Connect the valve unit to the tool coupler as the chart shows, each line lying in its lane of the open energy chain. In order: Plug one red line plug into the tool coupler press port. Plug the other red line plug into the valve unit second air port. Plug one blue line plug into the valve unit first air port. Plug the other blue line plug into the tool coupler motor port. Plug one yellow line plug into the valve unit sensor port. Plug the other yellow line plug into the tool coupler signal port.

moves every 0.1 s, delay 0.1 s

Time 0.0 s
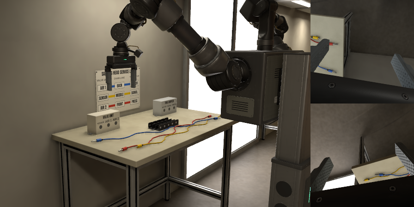C511 R676543725500600500429500429110e631453682 L469545563500600500429500429110e498465508

hold
R500498500 L500498500
R500494500e500494500 L500494500e500494500
R500488500e500488500 L500488500e500488500
R501482500e500481501 L500482500e499481500
R501477499e500478500 L501477500e500478500
R500472500e501475498 L500472500e502474500
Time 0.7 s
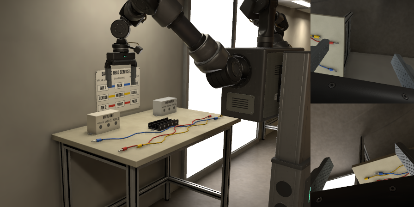C511 R676539725500600500429500429110e631449681 L469541563500600500429500429110e499461509

R500472500e500475497 L500472500e502474500
R500473500e501475498 L500473499e502475500
R500477500e500477500 L500477500e500477500
R500477500e500477500 L500477500e500477500
R500477500e500477500 L500477500e500477500
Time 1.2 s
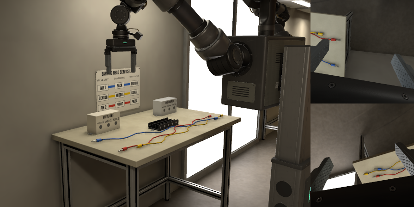C511 R676526725500600500429500429110e631437680 L469528563500600500429500429110e499449509

R500478500e500477501 L500477500e500477500
R500477500e500477501 L500477500e500477500
R500477500e500477501 L500477500e500477500
R500476500e500477500 L500477500e500477500
R500476500e500476500 L500476500e500477500
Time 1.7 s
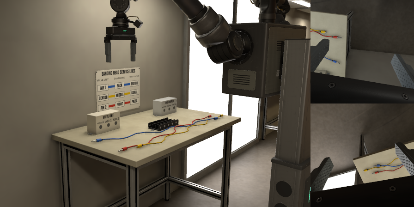C511 R676515725500600500429500429110e631426681 L469517563500600500429500429110e499437509

R500477500e500476500 L500477500e500477500
R501477500e500476500 L501477500e500477500
R501477500e500477500 L501477500e500477500
R500478500e500478501 L500477500e500477500
R500478500e500478501 L500478500e500477500
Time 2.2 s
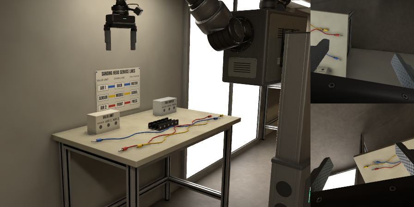C511 R676504725500600500429500429110e631415681 L469505563500600500429500429110e499426509

R500479500e500478501 L500479500e499478500
R500482500e499479502 L500482500e498480499
R500487500e499484503 L500487499e497485499
hold
L500498500
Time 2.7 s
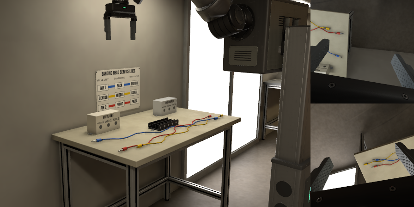C511 R676495725500600500429500429110e631405681 L469496563500600500429500429110e499416508

hold
hold
hold
hold
B502500494
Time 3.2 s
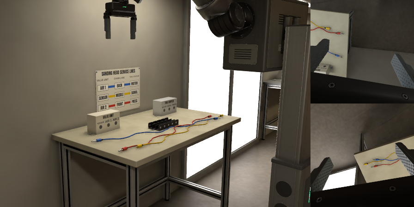C511 R676494725500600500429500429110e631405682 L469496563500600500429500429110e498416508

B507500483
B513500469
R500501502 L499500504 B518499457
B523499446
R501501503 L500500505 B527498436
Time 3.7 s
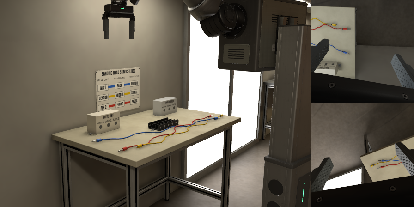C511 R687494722500600500422500437110e636405684 L465496583500600500423500437110e491416522

R502501502 B530498430
B532498424
B533498423
B533498422
L501500501 B532498424
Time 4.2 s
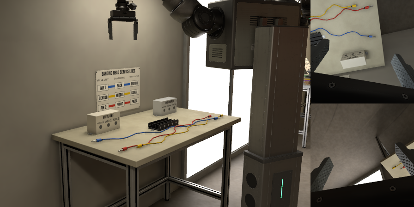C511 R716494713500600500409500460110e656405689 L464496638500600500409500459110e473416570

B530498428
B527498435
B523498444
R500499498 L500499496 B519499455
B514499468
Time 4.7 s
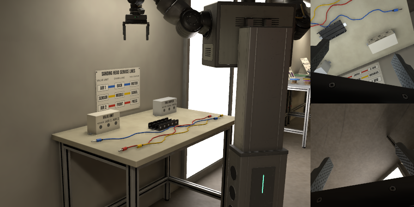C511 R739494698500600500402500483110e675404688 L476496685500600500402500482110e469416619

L498499496 B509499481
R498498499 B504499493
R498499499 L498499497 B504499507
B508500520
B514500532
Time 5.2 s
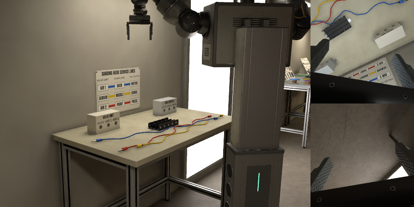C511 R741494697500600500401500486110e679405689 L478495692500600500401500486110e469416632

R498500504 L498502502 B519500544
R497500506 B524501555
L497502502 B529501565
R497499502 B532502572
B534502578
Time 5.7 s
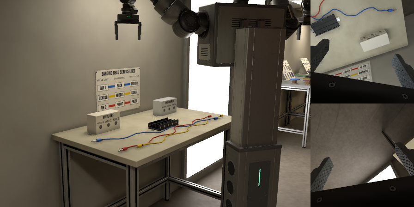C511 R720494732500600500405500469110e662405710 L462496680500600500405500468110e464416619

B536503582
R499499499 B537503583
B537503584
L499500500 B535503579
B533502574
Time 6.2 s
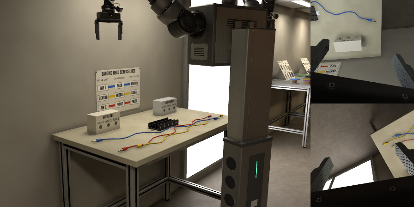C511 R672494779500600500418500442110e625405740 L441496654500600500418500442110e461416596

B531502568
R502499497 B527502560
L502499499 B523502552
B518501539
R503500499 B512501525
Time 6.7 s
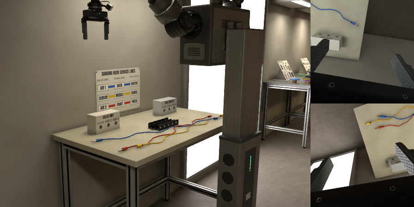C511 R629494803500600500433500426110e588405756 L431496630500600500433500426110e464416577

L502499501 B507501514
R505500499 L503498501
L503498501
hold
hold
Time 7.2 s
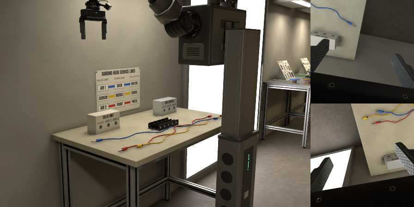C511 R622494806500600500436500423110e580405758 L430496626500600500436500423110e464416574

hold
hold
hold
hold
hold
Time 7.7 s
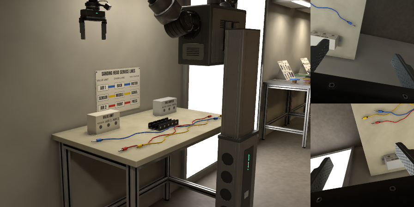C511 R622494806500600500436500423110e581405758 L430496627500600500436500423110e464416574

B500500500
L499502501501501500500
L498505502502503500500
L498508503504506500500
L498511504506509501500
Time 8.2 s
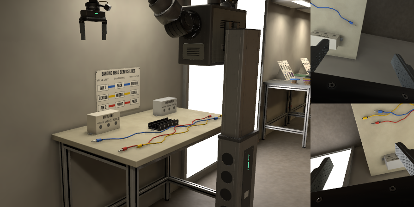C511 R622494806500600500436500423110e581405758 L429497627500600502434501425110e464416574

L497514506509511501500
L497516508511513502500
L497518512513515503500
L498520515515517504500e494526476
L499520519517519505500e495530474
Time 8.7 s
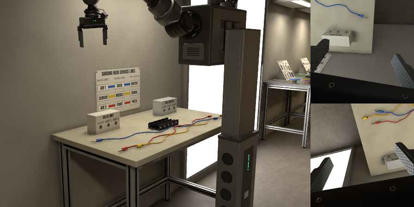C511 R622494806500600500436500423110e581405758 L428504631499598518420510441110e461425566

L501519523519519507500e495536472
L503518527522519509500e495543470
L504515531524519510500
L505511533526517512500
L504507533528513514500
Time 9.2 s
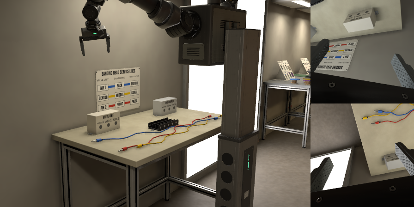C511 R622494806500600500436500423110e581404758 L429513644497586551404512474110e459442553

L501504532528508515500
L497502529528502514500
L490502523526495513500
L483505515524487510500
L477511505521480507500
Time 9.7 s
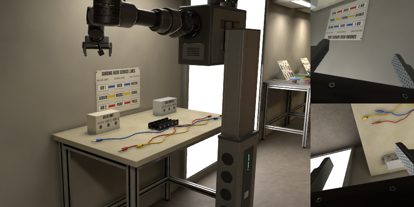C511 R622494806500600500436500423110e581405758 L427515657484554583402498482110e459472542

L472519495519474503500
L469527484516470500500
L471535475513467496500
L476544467510465492500
L483551462507464489500e544572506
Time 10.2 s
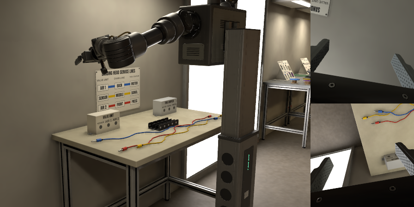C511 R622494806500600500436500423110e581405758 L414526652445531578420506441110e470508537

L492558458504464487500e549569510
L502563455502465484500e552564514
L514567454501466481500e555557517
L525569455499467479500
L536570458498469477500
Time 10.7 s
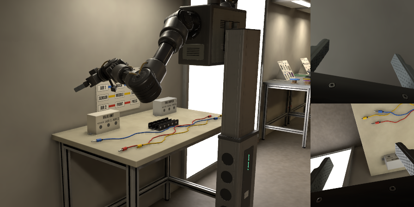C511 R622494806500600500436500423110e581405758 L414555631420545540468525409110e493538542

L544568462498471475500
L549561468499473475500e554535529
L552554474500474475500e553532533
L553547480502475476500
L550539486504477477500
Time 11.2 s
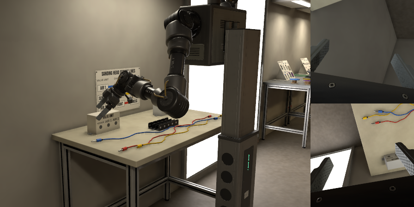C511 R622494806500600500436500423110e581405758 L436584616435575506522526406110e520557554

L546533491506478479500
L541527497507480481500
L536521501507481483500
L532518504508482484500
L528515506508484486500
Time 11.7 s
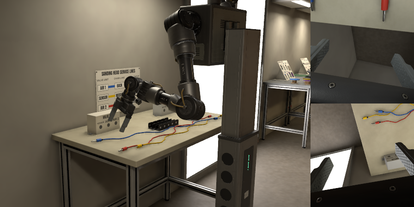C511 R622494806500600500436500423110e580405758 L456597614462592497559522422110e539566572

L524512508507487489500
L521509509506489491500
L517507508505491492500
L513505506505493494500e506502512
L508503504503496496500e503501508
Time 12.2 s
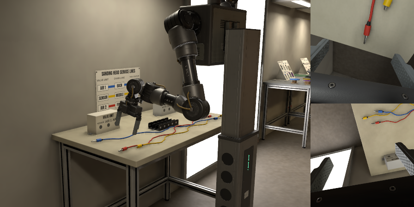C511 R622494806500600500436500423110e581405758 L467602618478597502576519438110e546569584

L505501502502498498500e502501504
L501500501e500501502
Le499500500
L500500500
hold
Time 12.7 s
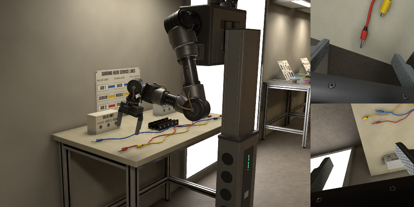C511 R622494806500600500436500423110e581405758 L468603619480598504579518441110e547569586

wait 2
R501501500
R503502500500500498500
R505503499500501497500
R507504499500501496500e490509506
R508506499500501496500e488512509
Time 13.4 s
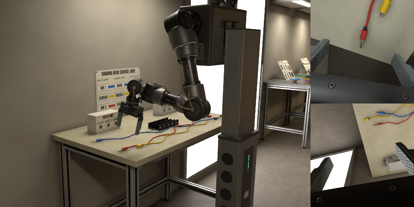C511 R623495806502600500435501424110e579405759 L468603618480598504579518441110e547569586

R510507500500501494500e485515511
R512507500500501493500e484516511
R514507499500501492500e482519511
R516507498501501491500e481522512
R518507498501501490500e479526513
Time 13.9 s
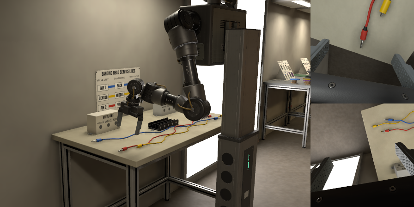C511 R629498805513599500435508425110e573412764 L468603619480598504579518441110e547569586

R519506498501501488500e478529514
R520505499501501487500e477533515
R521503499501500486500e476536515
R522502498501500485500e476541515
R522500498501499484500e476545513
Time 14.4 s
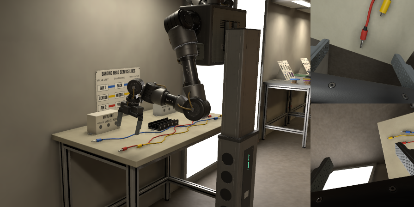C511 R639501805533594502437523426110e562426770 L468603618480598504579518441110e547569586

R521498499501498483500e477549512
R520495500501496481500e477552510
R519492501501496480500e478556509
R517490503501494480500e481560508
R514489504501493479500e484564505
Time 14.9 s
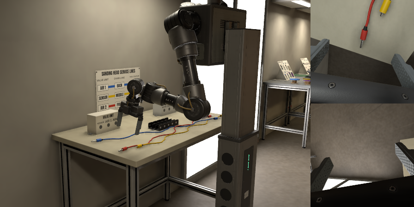C511 R648499805559580506451542424110e551450776 L468603618480598504579518441110e547569586

R511487506501491478500e486565501
R506486507500490478500e489568499
R501485508500489477500e493570496
R497485510499488477500e498573493
R492486512498486477500e500573488
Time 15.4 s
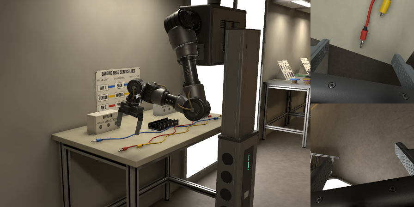C511 R652492808582554518482555419110e545482776 L468603618480598504579518441110e547569586

R487489514497484476500e505574484
R481492516496482476500e510574480
R476496516495481477500e514573476
R471501516494481477500e519570472
R466507515493479477500e523569468
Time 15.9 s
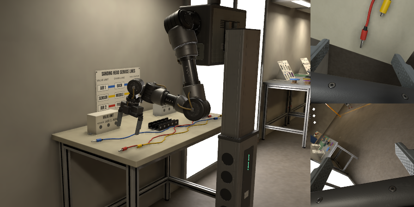C511 R643488815589522541526549417110e548516769 L468603619480598504579518441110e547569586

R459511517491478477500e527566464
R449515520489475476500e529561460
R434521525486472473500e531557455
R418531527484470471500e532553451
R405544524482468469500e535548447
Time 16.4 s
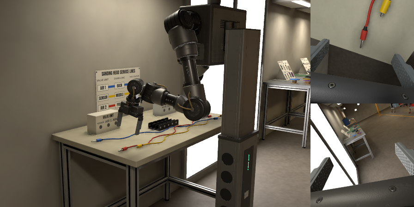C511 R619495825569498572571514431110e560547751 L468603618480598504579518441110e547569586

R402560517480466469500e537542445
R408577508478465471500e540537445
R421594500475465473500e543531447
R437609491471465475500e547525449
R452621481467465475500e549520452
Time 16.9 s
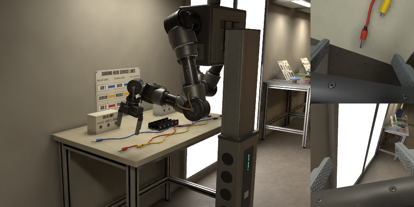C511 R576529829521507598589457484110e578567725 L468603618480598504579518441110e547569586

R469622471465465473500e548514457
R486608466467466470500e542510468
R500585468471466467500e535505481
R510564474476466466500e528503493
R517546479481466467500e523502501
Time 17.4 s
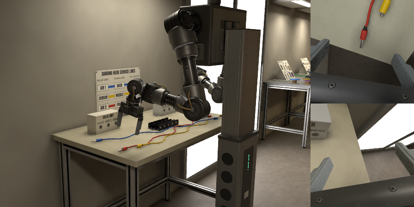C511 R566580815485557581547432556110e599573706 L468603618480598504579518441110e547569586

R522535482484466469500e519502505
R524528482485467471500e517501506
R526523482486469474500e514500507
R527520481487471477500
R527517481487473480500
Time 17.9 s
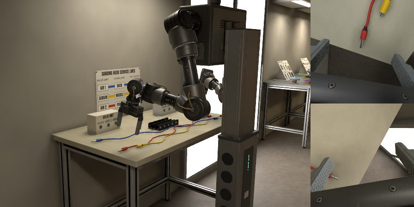C511 R577596806483583554476444579110e609574708 L468603618480598504579518441110e547569586

R527513481487475482500
R526511482488478485500
R524508484489480487500
R522507485490483489500
R520505487492485491500
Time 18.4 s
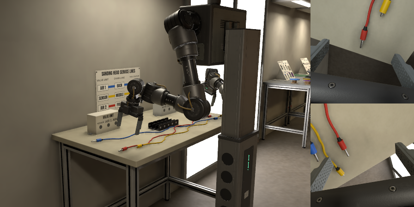C511 R589601798491595531434471569110e613574709 L468603618480598504579518441110e547569586

R517504488493488492500
R513502491494490494500e504500502
R510501493495493496500e502500502
R506501496497496498500e499500500
Re501500500
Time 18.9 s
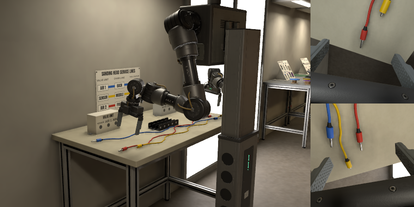C511 R596603793496598520420485559110e616574710 L468603618480598504579518441110e547569586

hold
hold
R500503501498501499476 L499504500499500498476
R499508502496502499460 L498509501499500496460
R498515504493504499460 L496515502499500493460
R497519505491505500460 L495519502498499491460
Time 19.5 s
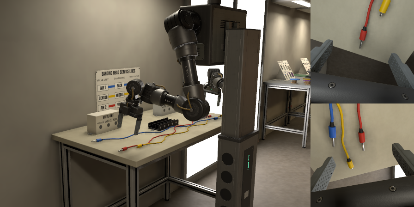C511 R597604793498598518420488559093e617574712 L468604618482598503579516441092e546570586

R498521505490506499460 L494521502498499490460
R498520505491506499473 L494521501498500490500
R499517504492505499500 L495517501499500492500
R499513503494503500500 L497513501498500494500
hold
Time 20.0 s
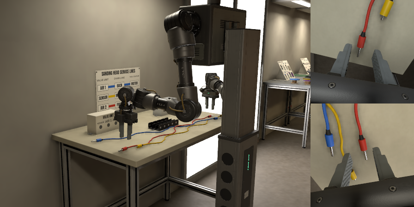C511 R596614795500600503426498567037e614573720 L465614619498600501581502441037e538572593

R500502500
L500500500
hold
hold
R499508500 L500508500
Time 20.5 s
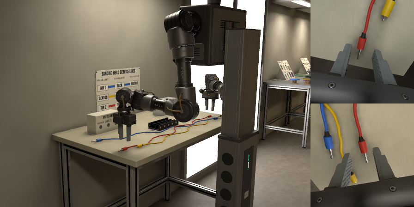C511 R596615796500600500427500568037e613573721 L465616619500600499581500441037e536572593

R499517500 L500517500
R500526500 L500525500501500500500
R500528500 L500528500
R500523500 L501523500
R499514500500500500500 L500514500
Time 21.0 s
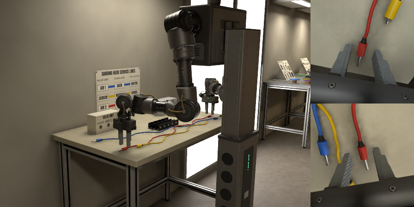C511 R596624796500600500427500568037e611573720 L465624620500600500581500441037e538573598

R500506500 L499506500
hold
R500500500
R500500500500500500463 L500500500500500500463
hold
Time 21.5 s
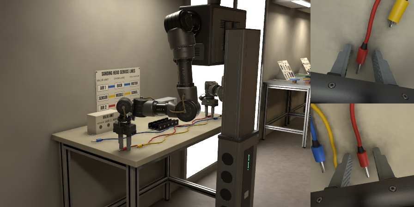C511 R595628796500600500427500568037e610573720 L465628620500600500581500441037e539573600

hold
hold
hold
hold
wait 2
R502495503501498500500 L498495497500500501500
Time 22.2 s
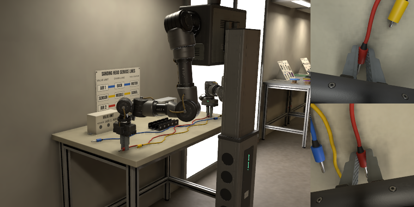C511 R595628796500600500427500568014e610573720 L465628620500600500581500441014e539573600

R504489506501496501500 L496489494501500502500
R506480511503494503500 L491480491503500504500
R505473516504493505500 L487473492505500505500
R502469522506494507500 L482469501505501507500
R499470527506496507500 L480471512505501507500
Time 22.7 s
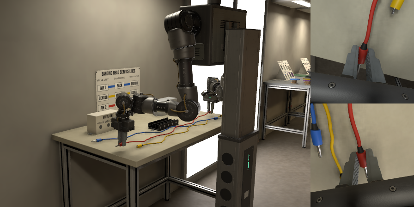C511 R597620800495600504422494562014e608573721 L461620617495600505580507441014e540573602

R497478534505499506500 L480478528504501506500
R497487539503501503500 L483487540503502504500
R499494542501502502500 L486494548
R501497540 L488497548501502501500
R501498532500502500500 L491498538
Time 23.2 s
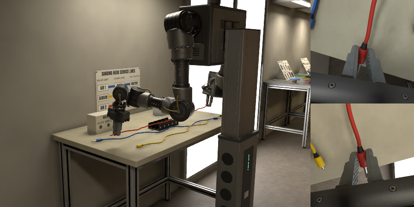C511 R596612817488599509422485561014e601570734 L453612633488599510578516440014e533574604

R500498522 L494499527500501500500
R500498511 L497500513
hold
hold
R501500500
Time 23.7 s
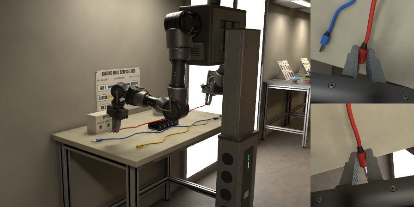C511 R596611825488599509423485562014e601567743 L451611642488599510577516439014e525574605

hold
hold
hold
R500504500 L500505499
R500510500500500499500 L500510499499500499500
R501519500499500498500 L500519499498500498500
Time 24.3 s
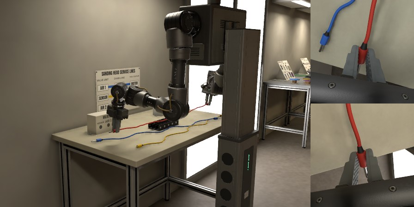C511 R596612825488599509423485562014e601567743 L451612642488599510577516439014e526574605

R501524500498500496500 L500524500497500497500
R499526498497498496500 L502527502497502497500
R495523496498496496500 L503523506497505497500
R490516491499491497500 L507516513498509498500
R484508487500487498500 L509507519498513500500
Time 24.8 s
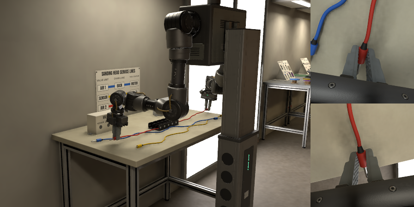C511 R596622824493600506421491560014e602566744 L451623643493600506576510436014e525574608

R480499487501483499500 L510499524499517501500
R479494491501481500500 L508495527499519501500
R478491496501480500500 L505491530499520501500
R477491500501480500500 L503490531499520501500
R477490502502480499500 L501490531499520501500
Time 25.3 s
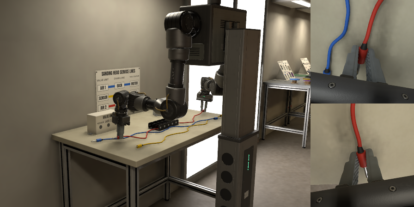C511 R587623820494600505407492537014e601568740 L455623654493600505556508418014e522574608

R478490502502480499500 L501490531500519501500
R478490501502480500500 L502490530500519501500
R479490501502481500500 L502489530500519502500
R478491502501481500500 L500490530499520502500
R477493503501480499500 L498493529499520501500
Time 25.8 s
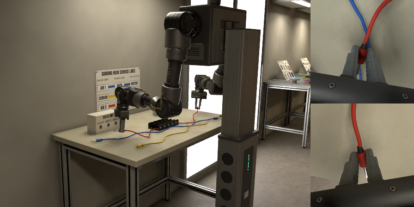C511 R576618820493600506400493504014e598567741 L456618669493600506527508404014e517573614

R477495505501480499500 L496495528499520500500
R476497506501480499500 L494497528499519500500
R477498507501481499500 L493498527499519501500
R476499506501481499500 L492499526499520501500
R476499507501481499500 L491499525498520501500
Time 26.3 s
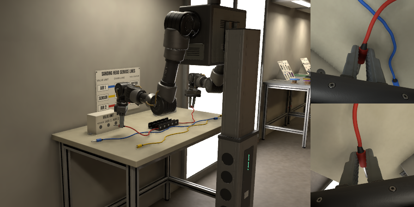C511 R565616823493600506404495471014e594564746 L454616683493600506494506400014e511571624

R476499507501480499500 L491499525498519501500
R477499507501481499500 L491499525499519501500
R479499506501482499500 L492499523499517500500
R484499505501486499500 L494499518499514500500
R489499503501491499500 L496499512499509500500
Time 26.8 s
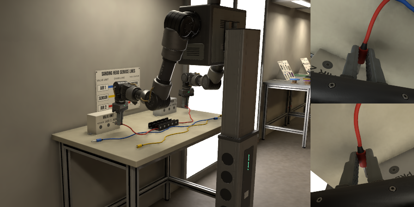C511 R554616826494600505418498443014e589560753 L449616695494600505463503407014e504567633

R494499501500495500500 L498499506500505500500
R498499500
hold
hold
hold
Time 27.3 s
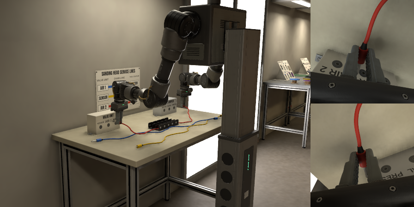C511 R551615827494600505423498436014e588558755 L448615698495600505455502411014e502566636

hold
R497502498500497499500 L502503503499503500500
R494505495499494497500 L505505507498507499500
R489508492498489496500 L508508513497511498500
R487510491497487496500 L509509516496513497500
R487509493497488496500 L507509516497511497500
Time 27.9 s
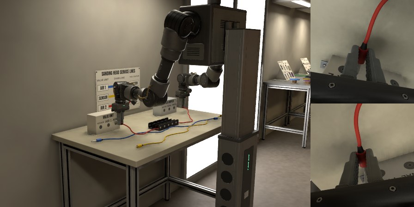C511 R548618825497600503430500429014e587557756 L450618701496600503446500416014e501565638

R488506497498492497500 L503506513498508498500
R490502501 L498503509499504499500
R492501503500498500500 L495501506
R494499504 L494500504
R496499504 L495500503
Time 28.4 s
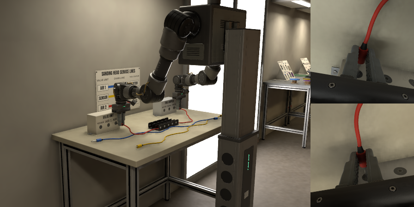C511 R543620824500600500438500422014e584554759 L450620706499600500438499422014e497561644

R498500503 L497499503500500500500
L499500501
hold
hold
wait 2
R498500502 L498500501
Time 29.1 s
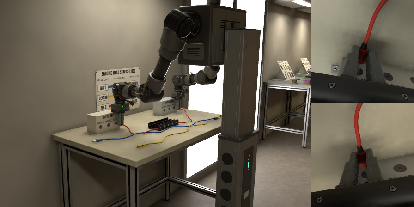C511 R542620825500600500438500422014e583553761 L449620707499600500438499422014e496561645

R495500504 L495500503
R492500506 L492500506
R490500508 L490500508
R489500509 L488500509
R489500510 L488500509
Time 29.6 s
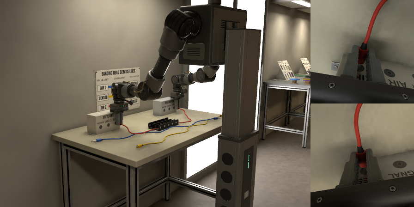C511 R540620827501600500438500422014e581550763 L447620709500600499438499422014e494559647

R487500511 L487500511
R485500513 L485500512
R487500511 L487500511
hold
R494500505 L495500505
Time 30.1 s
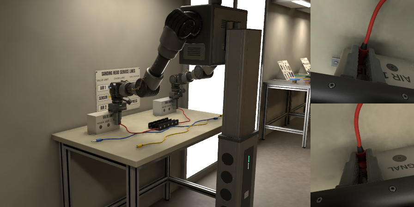C511 R538620828501600499438500422014e578545768 L445620711500600499438499422014e490555651

R497500503 L498500502
R500500500 L501500499
R502500498 L503500497
R503500498 L504500497
hold
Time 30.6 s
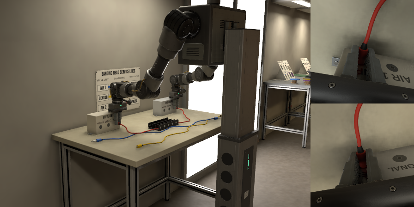C511 R538620828500600500438500422014e580548765 L445620711499600500438500422014e492557649

hold
L501499499500500500500 B500500500
hold
hold
hold
hold
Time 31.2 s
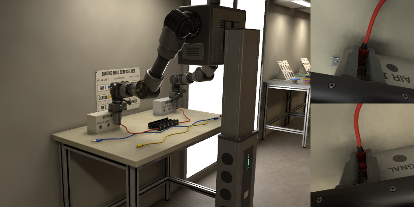C511 R538620828500600501438500422014e580549765 L445620711499600500438500422014e492557649

hold
hold
hold
R502499498500500500523 L501499499500500500523
hold
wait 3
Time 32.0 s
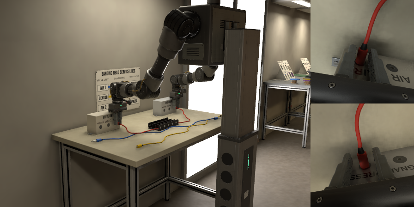C511 R539620828500600501438501422037e580549764 L445620710499600500438500422030e492557649

hold
hold
R501497499 L502497499
R504491497501500501500 L505492496501500501500
R508485494501502502500 L507485491501499502500
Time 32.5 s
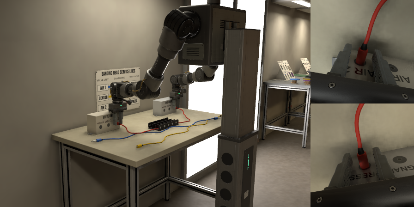C511 R539620828500600501438500422037e580549764 L445620710499600500438500422037e492557649

R513480491502504503500 L506480487502496502500
R517481488502509503500 L501481482503491502500
R520488485501513503500 L494487478503486502500
R522494484500517503500 L488494474503483501500
R522498483500519503500 L485498473503481501500
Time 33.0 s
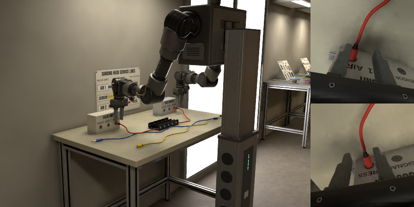C511 R545612824496600504430499429037e585558754 L446612704496600504446501416037e498563642

R523499483500520503500 L484500473503480501500
R524500483500521503500 L483499473503479501500
R524500484499521503500 L483499472503479500500
R524500484500521503500 L484499472503480501500
R523500484500520503500 L484500472503480501500
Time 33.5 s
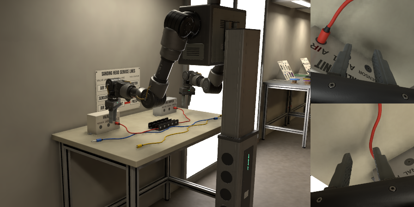C511 R556611816491599506411495455037e590565741 L439611691493599507477505403037e499566634

R524500484500520503500 L484500472503480501500
R523499484499520503500 L484499472503480501500
R523500484499521502500 L484499473502480501500
R523500484499521502500 L486500475502482500500
R524501484499520501500 L488501478501484499500
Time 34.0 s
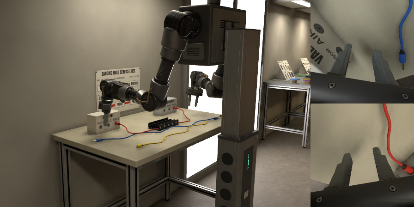C511 R567611808489599508401490488037e594570730 L431611677489599509510510401037e500568628

R523501484498520500500 L492502482500487498500
R523502483497520499500 L494502484499490498500
R523503482497521499500 L495502485499491498500
R524503482497520499500 L495502486499492498500
R524503482497520499500 L495502485499492497500
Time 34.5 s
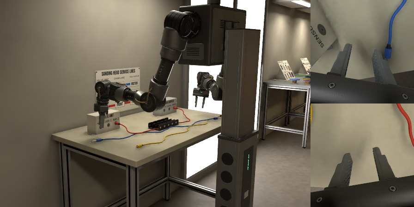C511 R579612800491599509403489523037e601573721 L427612668490599507531510405037e499568625

R523503483496520499500 L495502486498492497500
R523503483496520499500 L496502486498492497500
R523503483497520499500 L496502486498492497500
R523502482497521499500 L496502486499492497500
R523502482497521499500 L496502486499492498500
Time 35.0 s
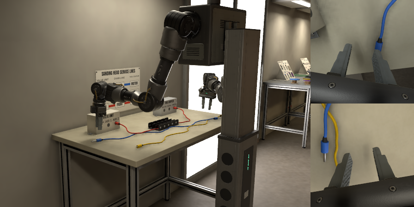C511 R590613792495600506416493554037e609574714 L425613661494600504544506410037e496568623

R524503481496520498500 L498504485499492497500
R524505481496518498500 L503506484498491497500
R522506482497514497500 L508506485498492497500
R518507484497510498500 L511506488498494497500
R511505490498506498500 L509504492499496498500
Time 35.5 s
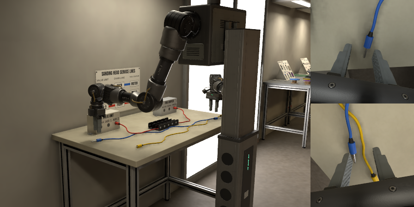C511 R601615783499600501437498578037e616574707 L425615654498600501556502417037e496568620

L505503496499498499500
hold
R500500500
hold
R501501499 L500500500
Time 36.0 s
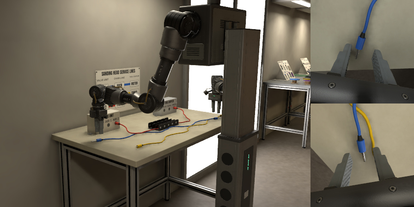C511 R604616780501600499441501581037e618574706 L428616652500600499559499419037e497568619

R501505498501501500500 L499505501500502500500
R501511496501503501500 L499511502500503500500
R502518494500504501500 L499518502501503500500
R502522493500503500500 L499522501501503500500
R502522494 L499521501
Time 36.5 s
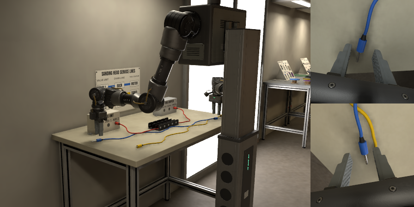C511 R604620779500600500444500583037e617574703 L427620653500600500557500418037e497568620

R502518496 L500518500
R502512497 L500512500
R501507498 L500508500
R501504499
hold
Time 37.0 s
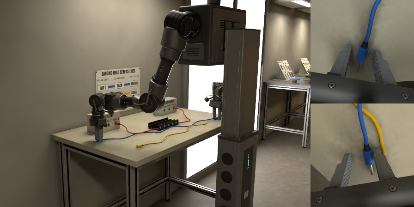C511 R605628777500600500445500583037e615573700 L427628653500600500555500417037e498568622

L501500500
R500500500500500501463 L501500500500500500463
hold
hold
hold
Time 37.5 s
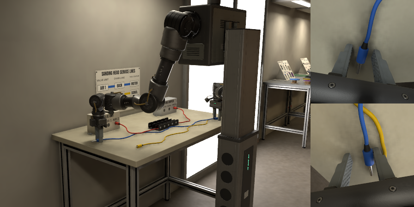C511 R605628777499600500445500583036e614573700 L427628653500600500555500417028e498568622

hold
hold
hold
hold
R501497502500499500500 L503499496500499500500
R503494505500498500500 L506497492500498500500
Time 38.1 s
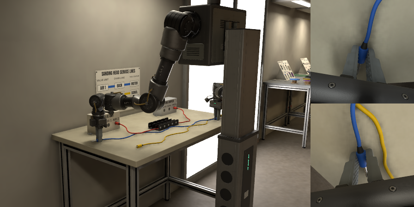C511 R605628777499600500445500583014e614573700 L427628653500600500555500417014e498568622

R506490511500496500500 L512496485500496500500
R508488515500494500500 L518495479500494500500
R508489519501492500500 L524496473500493500500
R508492520501492500500 L527497471500492501500
R507495522501492500500 L529498469500492501500
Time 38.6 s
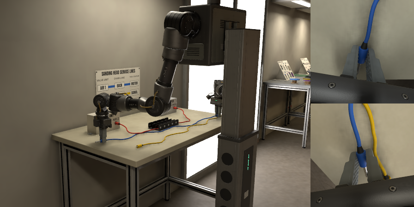C511 R608624783499600501437499578014e614574705 L435626644500600500562501422014e505571616

R506496524501493501500 L530499469501492501500
R502494525501493501500 L527496472501493501500
R497491527502493502500 L523492476502493501500
R490486529503493503500 L516484483502494502500
R483483531504494504500 L509479490503494504500
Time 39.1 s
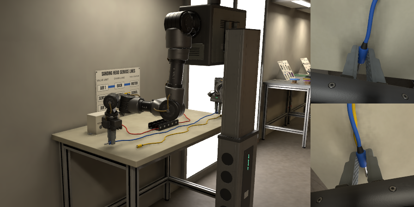C511 R609621795497600503428496570014e611574715 L448624631497600503571504430014e521574607

R475481533504495504500 L500476499504495505500
R469482535504496505500 L492477506504496505500
R463484537504497505500 L482480514504497504500
R459488539504497504500 L475485519503497503500
R457494537503498502500 L470491523502497502500
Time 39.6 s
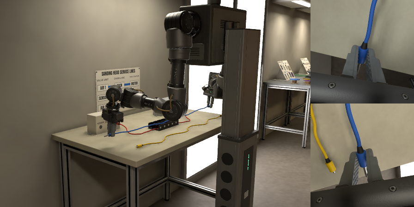C511 R595612812489599508424486564014e603571729 L445613633489599509576514436014e524574606

R460498534502498501500 L470496523501498502500
R469500526 L475498519501499501500
R479499518 L483499513
R489500509 L491500506
hold
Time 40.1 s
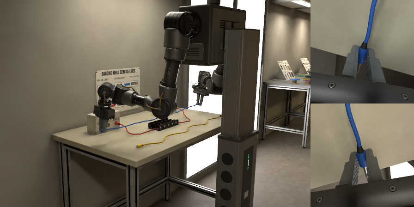C511 R579612825488599510423484561014e596566742 L434611642488599510577516438014e512573612

hold
hold
L500500500
hold
hold
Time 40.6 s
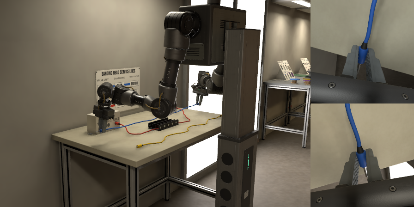C511 R579612825487599510423484562014e596566743 L433612642488599510577516438014e512572613

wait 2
R501504500 L500504499499499500500
R501510500499500499500 L500510499499499499500
R501518500498500497500 L500519499498500498500
R500524500498499496500 L500524500497501497500
R498527499498498496500 L501526502497502497500
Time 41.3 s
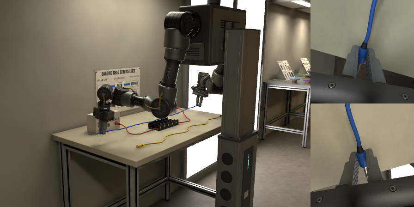C511 R579615825489599509423486562014e596566743 L433615642489599509577514438014e512572614

R495524496498496497500 L503523506497504497500
R489515490499491497500 L507516512498509498500
R484507485500486498500 L510508518498514500500
R479499482501483499500 L511499522499517501500
R477494482501481500500 L511495524499519501500
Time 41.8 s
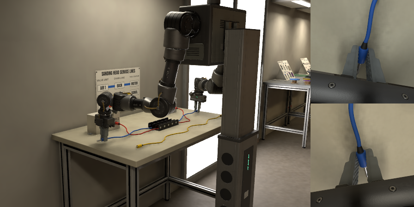C511 R576625822494600506416492553014e596566743 L435625646494600505571508430014e511572616

R475492483501481500500 L508491524499520501500
R474491484501480499500 L506490524499520501500
R473490485502480499500 L505490524499519502500
R474490485502480500500 L505490524499519501500
R474490485501480500500 L505490524499520501500
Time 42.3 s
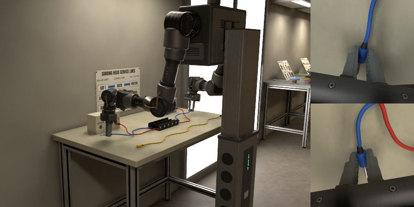C511 R564621814493600506403492523014e595568738 L439621658493600505545508411014e510572617

R474490485501481500500 L504489524500520501500
R474491487501481499500 L504491524500520501500
R475493489501480499500 L503493523499519501500
R477495492501480499500 L501495522499519501500
R477497494501480499500 L498497520499520501500
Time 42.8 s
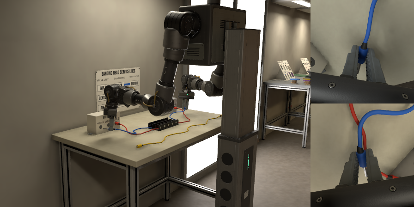C511 R552617807493600506401493491014e592568735 L441617669493600506513507401014e508571621

R478499496501480499500 L497498520499520501500
R478499496501480499500 L497499520498520501500
R479499497501481499500 L497500520498519501500
R479499497501481499500 L497499519499519500500
R480499497501481499500 L497499518499519500500
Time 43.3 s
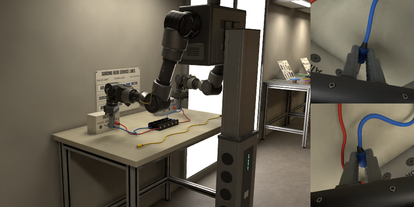C511 R541616805493600506409496459014e588566737 L440616679493600505480504402014e504569626

R481500497500482499500 L498499517499517500500
R485499498500486499500 L498499513499514501500
R490500498500491499500 L498499510499509501500
R495499499 L499500505500505500500
R498499499500498500500 L500499501500502500500
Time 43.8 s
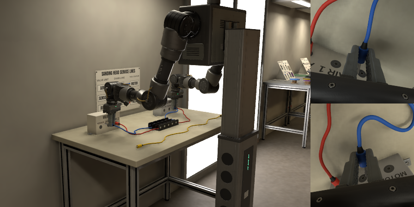C511 R533616804494600504423498437014e584564740 L439616686494600505456502410014e500567631

hold
hold
L500500500
R498502499500499499500 L501502502499501499500
R496504496500496498500 L503504505499504499500
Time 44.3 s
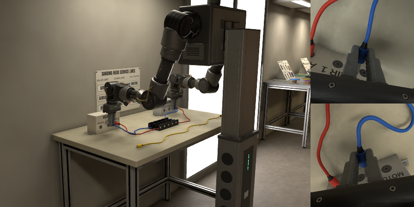C511 R532616804493600504424498435014e583564740 L439616686494600505454502411014e500567632

R492507493499492497500 L506506510498508498500
R488510490497488496500 L509509514496512497500
R485510490497487496500 L508510516496512496500
R486508494498490497500 L504508514497510497500
R489505499499493498500 L500505511499506498500
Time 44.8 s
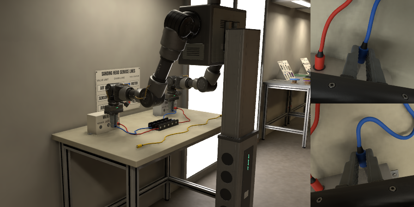C511 R527620800499600501435500424014e581562742 L442619692499600501441500419014e498565636

R492502502 L496501508
R494499504 L495500505
R495499504 L495499504500500500500
L496500503
hold
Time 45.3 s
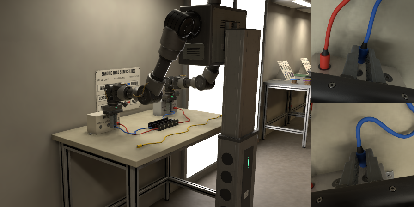C511 R525620801501600500438500422014e578560746 L440620695500600500438500422014e494562640

hold
R496501503 L499500500
hold
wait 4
R496500502
R497499502
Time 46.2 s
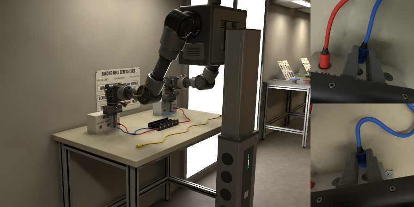C511 R524620801501600500438500422014e578560746 L440620695500600500438500422014e494562640

hold
L499500500
R500499500
R498499501
R496499503500500501500
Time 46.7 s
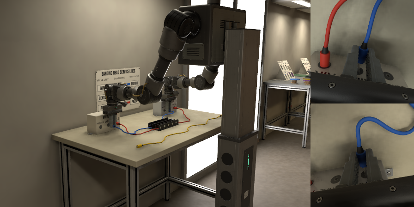C511 R523620801500600500438500422014e577559746 L439620696500600500438500422014e494562640

R495500504
R494500505
R494499505 L500500500
R494499505
hold
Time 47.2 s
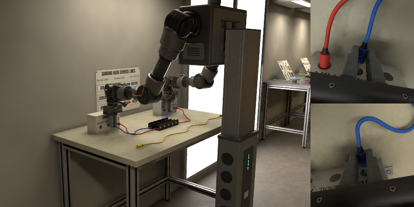C511 R522620802500600500438500422014e576558747 L440620695500600500438500422014e494562640

R493499505 L499500500
R493499506
hold
R493499505
R493498505
R499501501500500500500 L499501501500500500500
hold
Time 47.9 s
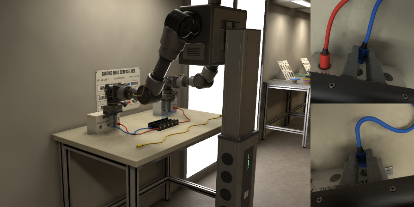C511 R522620802501600499438500422014e576558748 L440620695500600500438500422014e494562640

hold
L499501500
L499501501
R498501501
R497501502 L498501502
R495501504 L496501503
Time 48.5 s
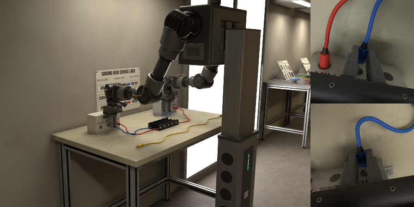C511 R522620802500600500438500422014e576558748 L440620695500600500438500422014e494562640

R493501506 L493501506
R490501508 L491501508
R487501511 L489501509
R484501513 L487501510
R482501514 L486501511
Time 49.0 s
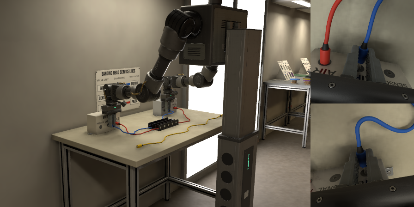C511 R522620802502600499438500422015e574556750 L438620697500600500438500422014e491560642

R484500512 L485501511
R487499510 L486501510
L490501508
R492499506 L493501506
R495499504 L495501504
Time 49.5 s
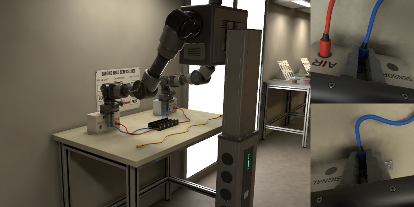C511 R519620805502600498438500422014e571553753 L435620699501600499438500422014e487557645

R499499501 L499501501
R502499499 L502501498
R503499498 L503501497
R503499498501500501500
hold
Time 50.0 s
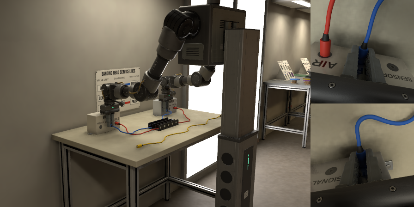C511 R519620805501600499438500422014e573555751 L435620699500600500438500422014e490559643

hold
R501499499 L501499499500500500500 B500500500
hold
hold
hold
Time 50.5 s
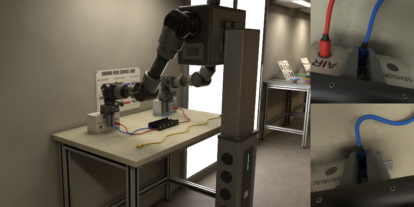C511 R519621805500600500438500422014e573555751 L435620699500600500438500422014e490559643

hold
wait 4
R501499499500500500522 L501499499500500500523
hold
hold
R500500500 L500500500
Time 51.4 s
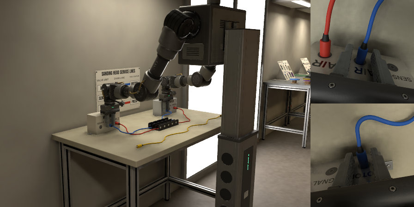C511 R519620805500600500438500422036e573555751 L435620699500600500438500422037e490559643

R500499500 L500499500
R503493498 L503494497
R508487495501501501500 L507488494500499501500
R515481494502503503500 L511483489502497502500
R523480496502507503500 L513481484503493502500
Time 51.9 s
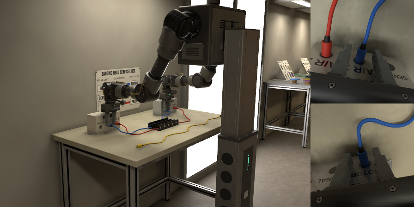C511 R521617804499600501437500422036e574557749 L437617697499600500438500421037e491560642

R531485500501512503500 L514485479503488502500
R536492504501516503500 L513491476503484501500
R540497508500519503500 L513497473503481501500
R542499509500520503500 L513499472503480501500
R543500509500521503500 L513500472503479501500
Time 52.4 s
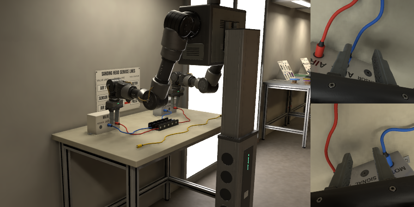C511 R537612805494600503421497439036e583564740 L443612687495600506458503409037e502567633

R543500509500521503500 L513499472503479500500
R543499509500521503500 L513500472503479500500
R543499509500521503500 L513500471502479500500
R543499509500520503500 L513500472502480501500
R543500509500520502500 L512499472503480501500
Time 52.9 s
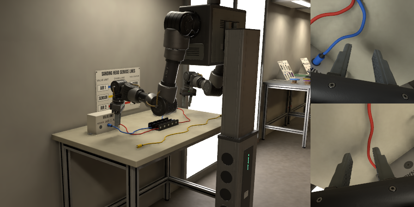C511 R557612810489599506405492469036e590568735 L450612673492599508492508401037e512572621

R543500509500521502500 L513500472503480501500
R543500507500521502500 L514500471502479500500
R543501503499520501500 L517501470501480499500
R543502499498520500500 L520502469501480498500
R544503495497520498500 L523503469500480496500
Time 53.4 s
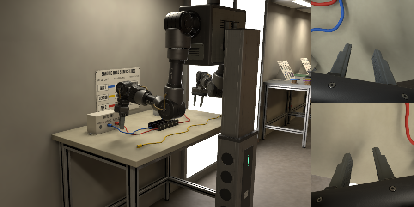C511 R578612813488599509401488503036e595570732 L457611659489599509526511404037e521574608

R544503493496520498500 L525504468499479495500
R544503492496520497500 L526504468498479495500
R544503491496520498500 L527504468498480496500
R545503491496520497500 L527504468499480496500
R544504490496520498500 L526504469499480495500
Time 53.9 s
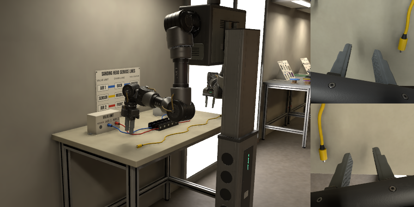C511 R599613810494600506407492537036e604571730 L469613644493600504557507418037e530573595

R542506488496519497500 L527505470498481495500
R537507486496517497500 L526506473498483496500
R528507487497512497500 L522507479498488497500
R519505489498508498500 L516506486499492497500
R509503494 L508504493
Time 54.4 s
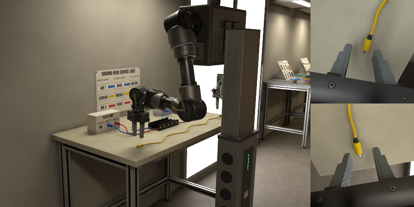C511 R617616804499600501420499560036e612572727 L481616632499600501578501437037e542570585

R502501498499501499500 L503502498499499499500
hold
hold
R500503500 L500503499500502500500
R501507500 L500507499500503500500
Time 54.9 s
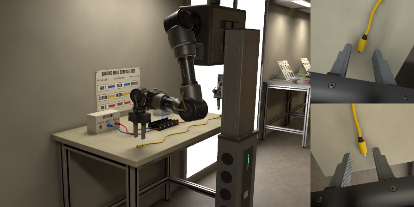C511 R618617803500600500421500562036e614572726 L482617631500600500579500438037e543569584

R500513500 L500513499500505500500
R500517500 L499517499500506500500
R499521500 L500521499500505500500
R500522500 L500522499
R500518500 L500518500
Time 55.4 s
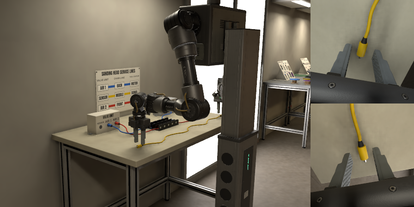C511 R618624803500600499421500562036e613572726 L482624630501600500574500432037e546570587

R500511500 L500511500
R499505500 L500505500
hold
hold
R500499499500500500464 L500500500500501500463
hold
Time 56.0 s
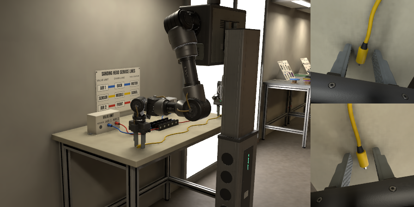C511 R618628803500600500421500562036e612572726 L482628630500600500573500432037e547570590

R500500500
hold
hold
hold
hold
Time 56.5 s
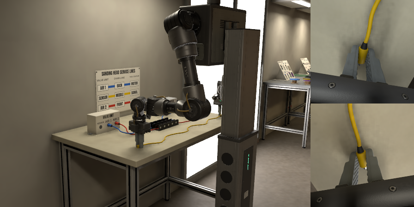C511 R618628803500600500421500562014e612572726 L482628630500600500573500432014e547570590

hold
R502495502501500500500 L498495497501498501500
R504489505502500501500 L495489494501497502500
R506479511503500503500 L491480492503495503500
R505472515504500506500 L485472492504494505500
R496469519505500507500 L478469496506495507500
R485471520506500507500 L470470502505497508500
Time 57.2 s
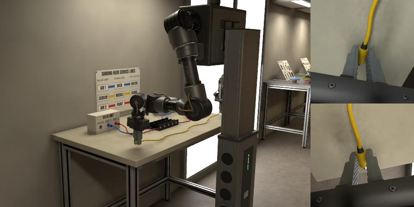C511 R620621806496600503421495561014e610572728 L479621628496600504577505436014e549570591

R470479519505501505500 L461479509504499506500
R459487517503501504500 L453487512502500504500
R451494516 L448495514
R449497516 L446497515
R450499515 L447498515
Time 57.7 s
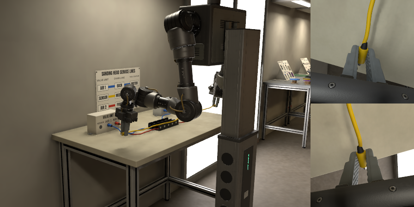C511 R605612815488599510423484562014e603570734 L460612631488599510577516438014e537573599

R454499514 L451498514
R464499511 L463499510
R476499507 L474499507
R488499504 L487499503
R496500502
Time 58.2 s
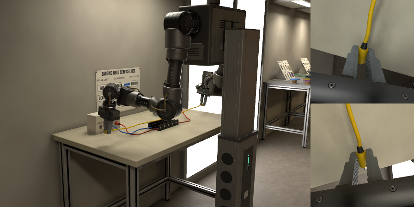C511 R585612820488599509423484561014e598568738 L440612637488599509577515438014e518573608

hold
hold
hold
hold
R501504500500500499500 L500505499500500499500
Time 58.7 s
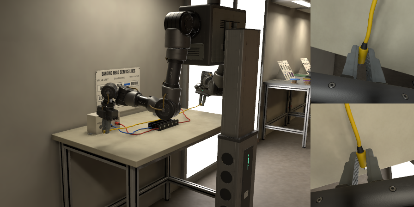C511 R584612821487599510423484561014e598568739 L439612638487599509577516438014e516573609

R502510500499500498500 L500510499
R502519500498500497500 L501519500498500498500
R501525500498500497500 L501524500497500497500
R498527498498498496500 L502527502497502497500
R495524495498496496500 L503524505497504497500
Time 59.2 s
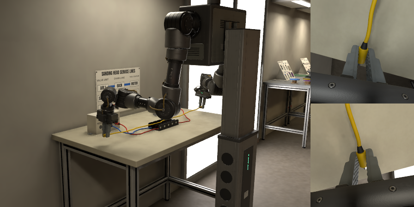C511 R584618821490599507422488562014e598568740 L439618638490599508578512438014e516573611

R490516490499491497500 L506516511497509499500
R486507487500487498500 L509507516498513500500
R481499486501483499500 L508499520499517501500
R479494488501481500500 L505494521499519501500
R478491492501480500500 L499491519499520501500
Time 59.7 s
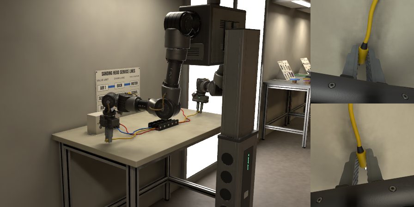C511 R579625816494600505413492548014e599568738 L442625644493600505567508426014e516573612

R478491495501480499500 L496491518499520501500
R478490497502480499500 L495491517499520501500
R479490497502481500500 L495490517499520501500
R479489497502481500500 L495489516500520502500
R479490497501480500500 L495490516500519502500
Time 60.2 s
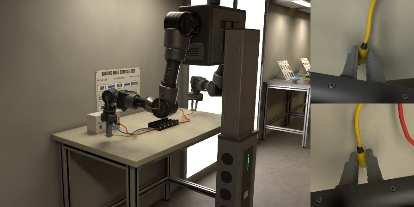C511 R569620814494600506402493517014e597568736 L440620652493600505538507408014e513573614

R478491498501480500500 L494491517499519501500
R478493499501480500500 L493493518499520501500
R478496500501481499500 L492495518499520501500
R478497502501480499500 L491497518499520501500
R479498503501480499500 L491498517498519501500
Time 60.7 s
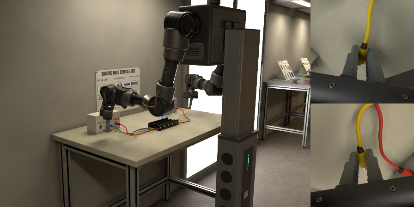C511 R558617813492600506401493484014e593567738 L437617661493600506506507400014e508571619

R480499503501480499500 L491498517498519501500
R479499503501481498500 L490499518498519501500
R479499503501481498500 L490499518499519500500
R479499504501481499500 L491499517499519500500
R481499503501482499500 L492499516499518500500
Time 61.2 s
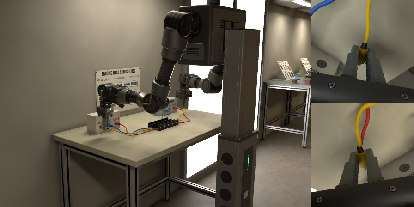C511 R548616814494600505412497453014e588564743 L432616669493600505474503403014e502569625

R486499503501486499500 L494500512499514501500
R491499501500491499500 L495499508499509501500
R495499500500495500500 L498500504499505500500
L499499502500502500500
hold
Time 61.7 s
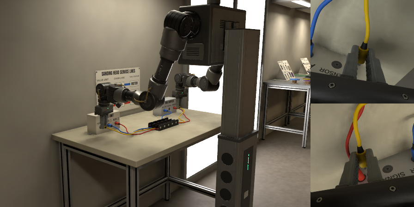C511 R542616816494600505423498436014e585562747 L429616675494600505455501411014e497567628

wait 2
R500500500
hold
R496502499500498499500 L500502503499503499500
R490505498499494498500 L500504510498506498500
R482509497498490497500 L500508518497511497500
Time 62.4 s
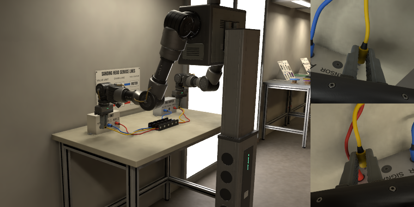C511 R541616815494600505424499435014e585562747 L430616675494600505454502411014e497567629

R476511497497487496500 L499511524496514496500
R476510499497488496500 L497509523496513497500
R481506502498492497500 L495505518498508498500
R487502504499496499500 L493502511
R490499505 L493500508500501500500
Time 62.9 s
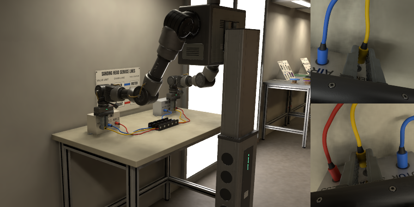C511 R532621815500600500436500423014e579556754 L428620684499600500439499421014e489562636

R491499506 L492499507
R489500509500500500500 L489499508500500500500
R489500510 L488500509
R490500509 L489500508
R493500506 L492500506
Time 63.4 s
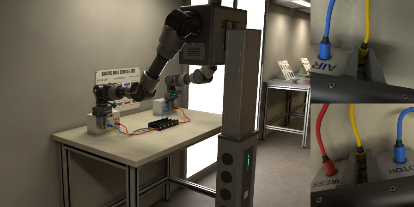C511 R529620816501600499438500422014e575551759 L426620687501600499438500422014e485558640

R497500503 L497500502
R500500501 L500500500
R503500499 L503500497
R504500498 L504500496
R504500498
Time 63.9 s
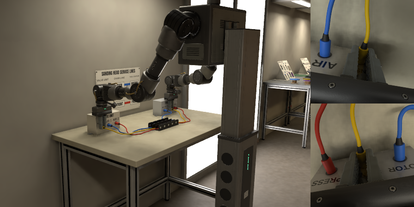C511 R528620817500600499438500422014e576553757 L426620687500600500438500422014e486559639

hold
hold
R501499499500500500500 L501499499500500500500
hold
hold
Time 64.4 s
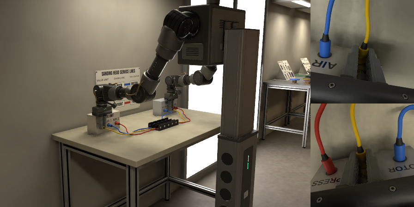C511 R528620817500600500438500422014e577553757 L426620687499600500438500422014e487560638

hold
R501499499 L501499499
hold
hold
hold
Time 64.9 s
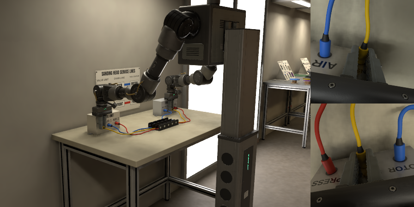C511 R528620817500600500438500422014e577553757 L426620687499600500438500422014e487559638

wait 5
R501499500500500500523 L500499500500500500523
hold
hold
hold
L500500500
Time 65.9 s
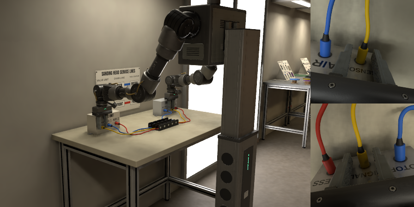C511 R529620817500600500438500422037e577553757 L426620687499600500438500422037e486559638

hold
R502497498 L503497498
R505492495501501501500 L506492495
R510484493502501502500 L509483491502499502500
R514475492504502505500 L510473487504498505500
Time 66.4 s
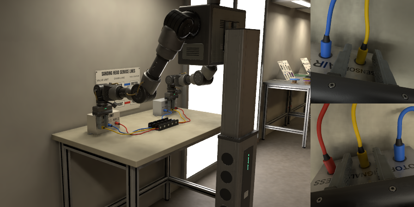C511 R529619816499600500438500422037e578554756 L427619687500600500438500422037e488560638

R519467493506504508500 L511467483507497508500
R523464494508506512500 L511465479510495510500
R526464497509507514500 L510465476511493512500
R526466498509508514500 L509466475512492512500
R524471498508507512500 L507471478510492511500
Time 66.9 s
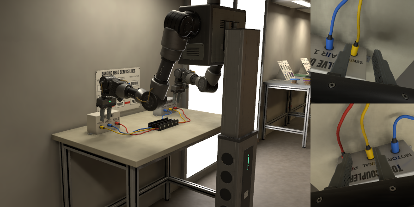C511 R538604813484598511433498426037e583564740 L432604678486598512443502418037e502568629

R518479498506506509500 L505479483508494508500
R511488499504504505500 L502487490505497505500
R504495501502502502500
L499498500500499501500
R500500501 L500500501
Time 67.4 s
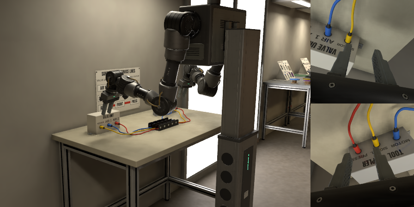C511 R546595812473594522427495432037e580566730 L434595671473594522449505414037e513571625

hold
hold
hold
hold
hold
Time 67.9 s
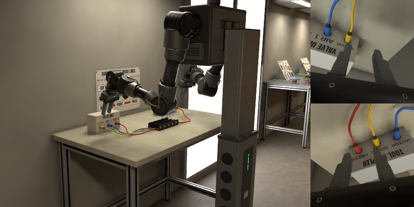C511 R546595813473594522427495432037e580566730 L434595671472594521450505414037e512571624

hold
hold
hold
hold
hold
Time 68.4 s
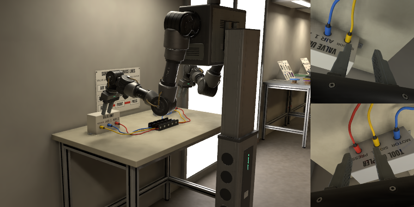C511 R546595813473594522427495432037e580566730 L434595671472594521450505414037e512571624

hold
hold
hold
hold
hold
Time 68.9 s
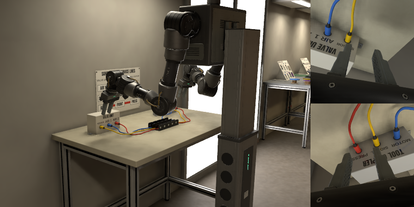C511 R546595813473594522427495432037e580566730 L434595671472594521450505414037e512571624

done
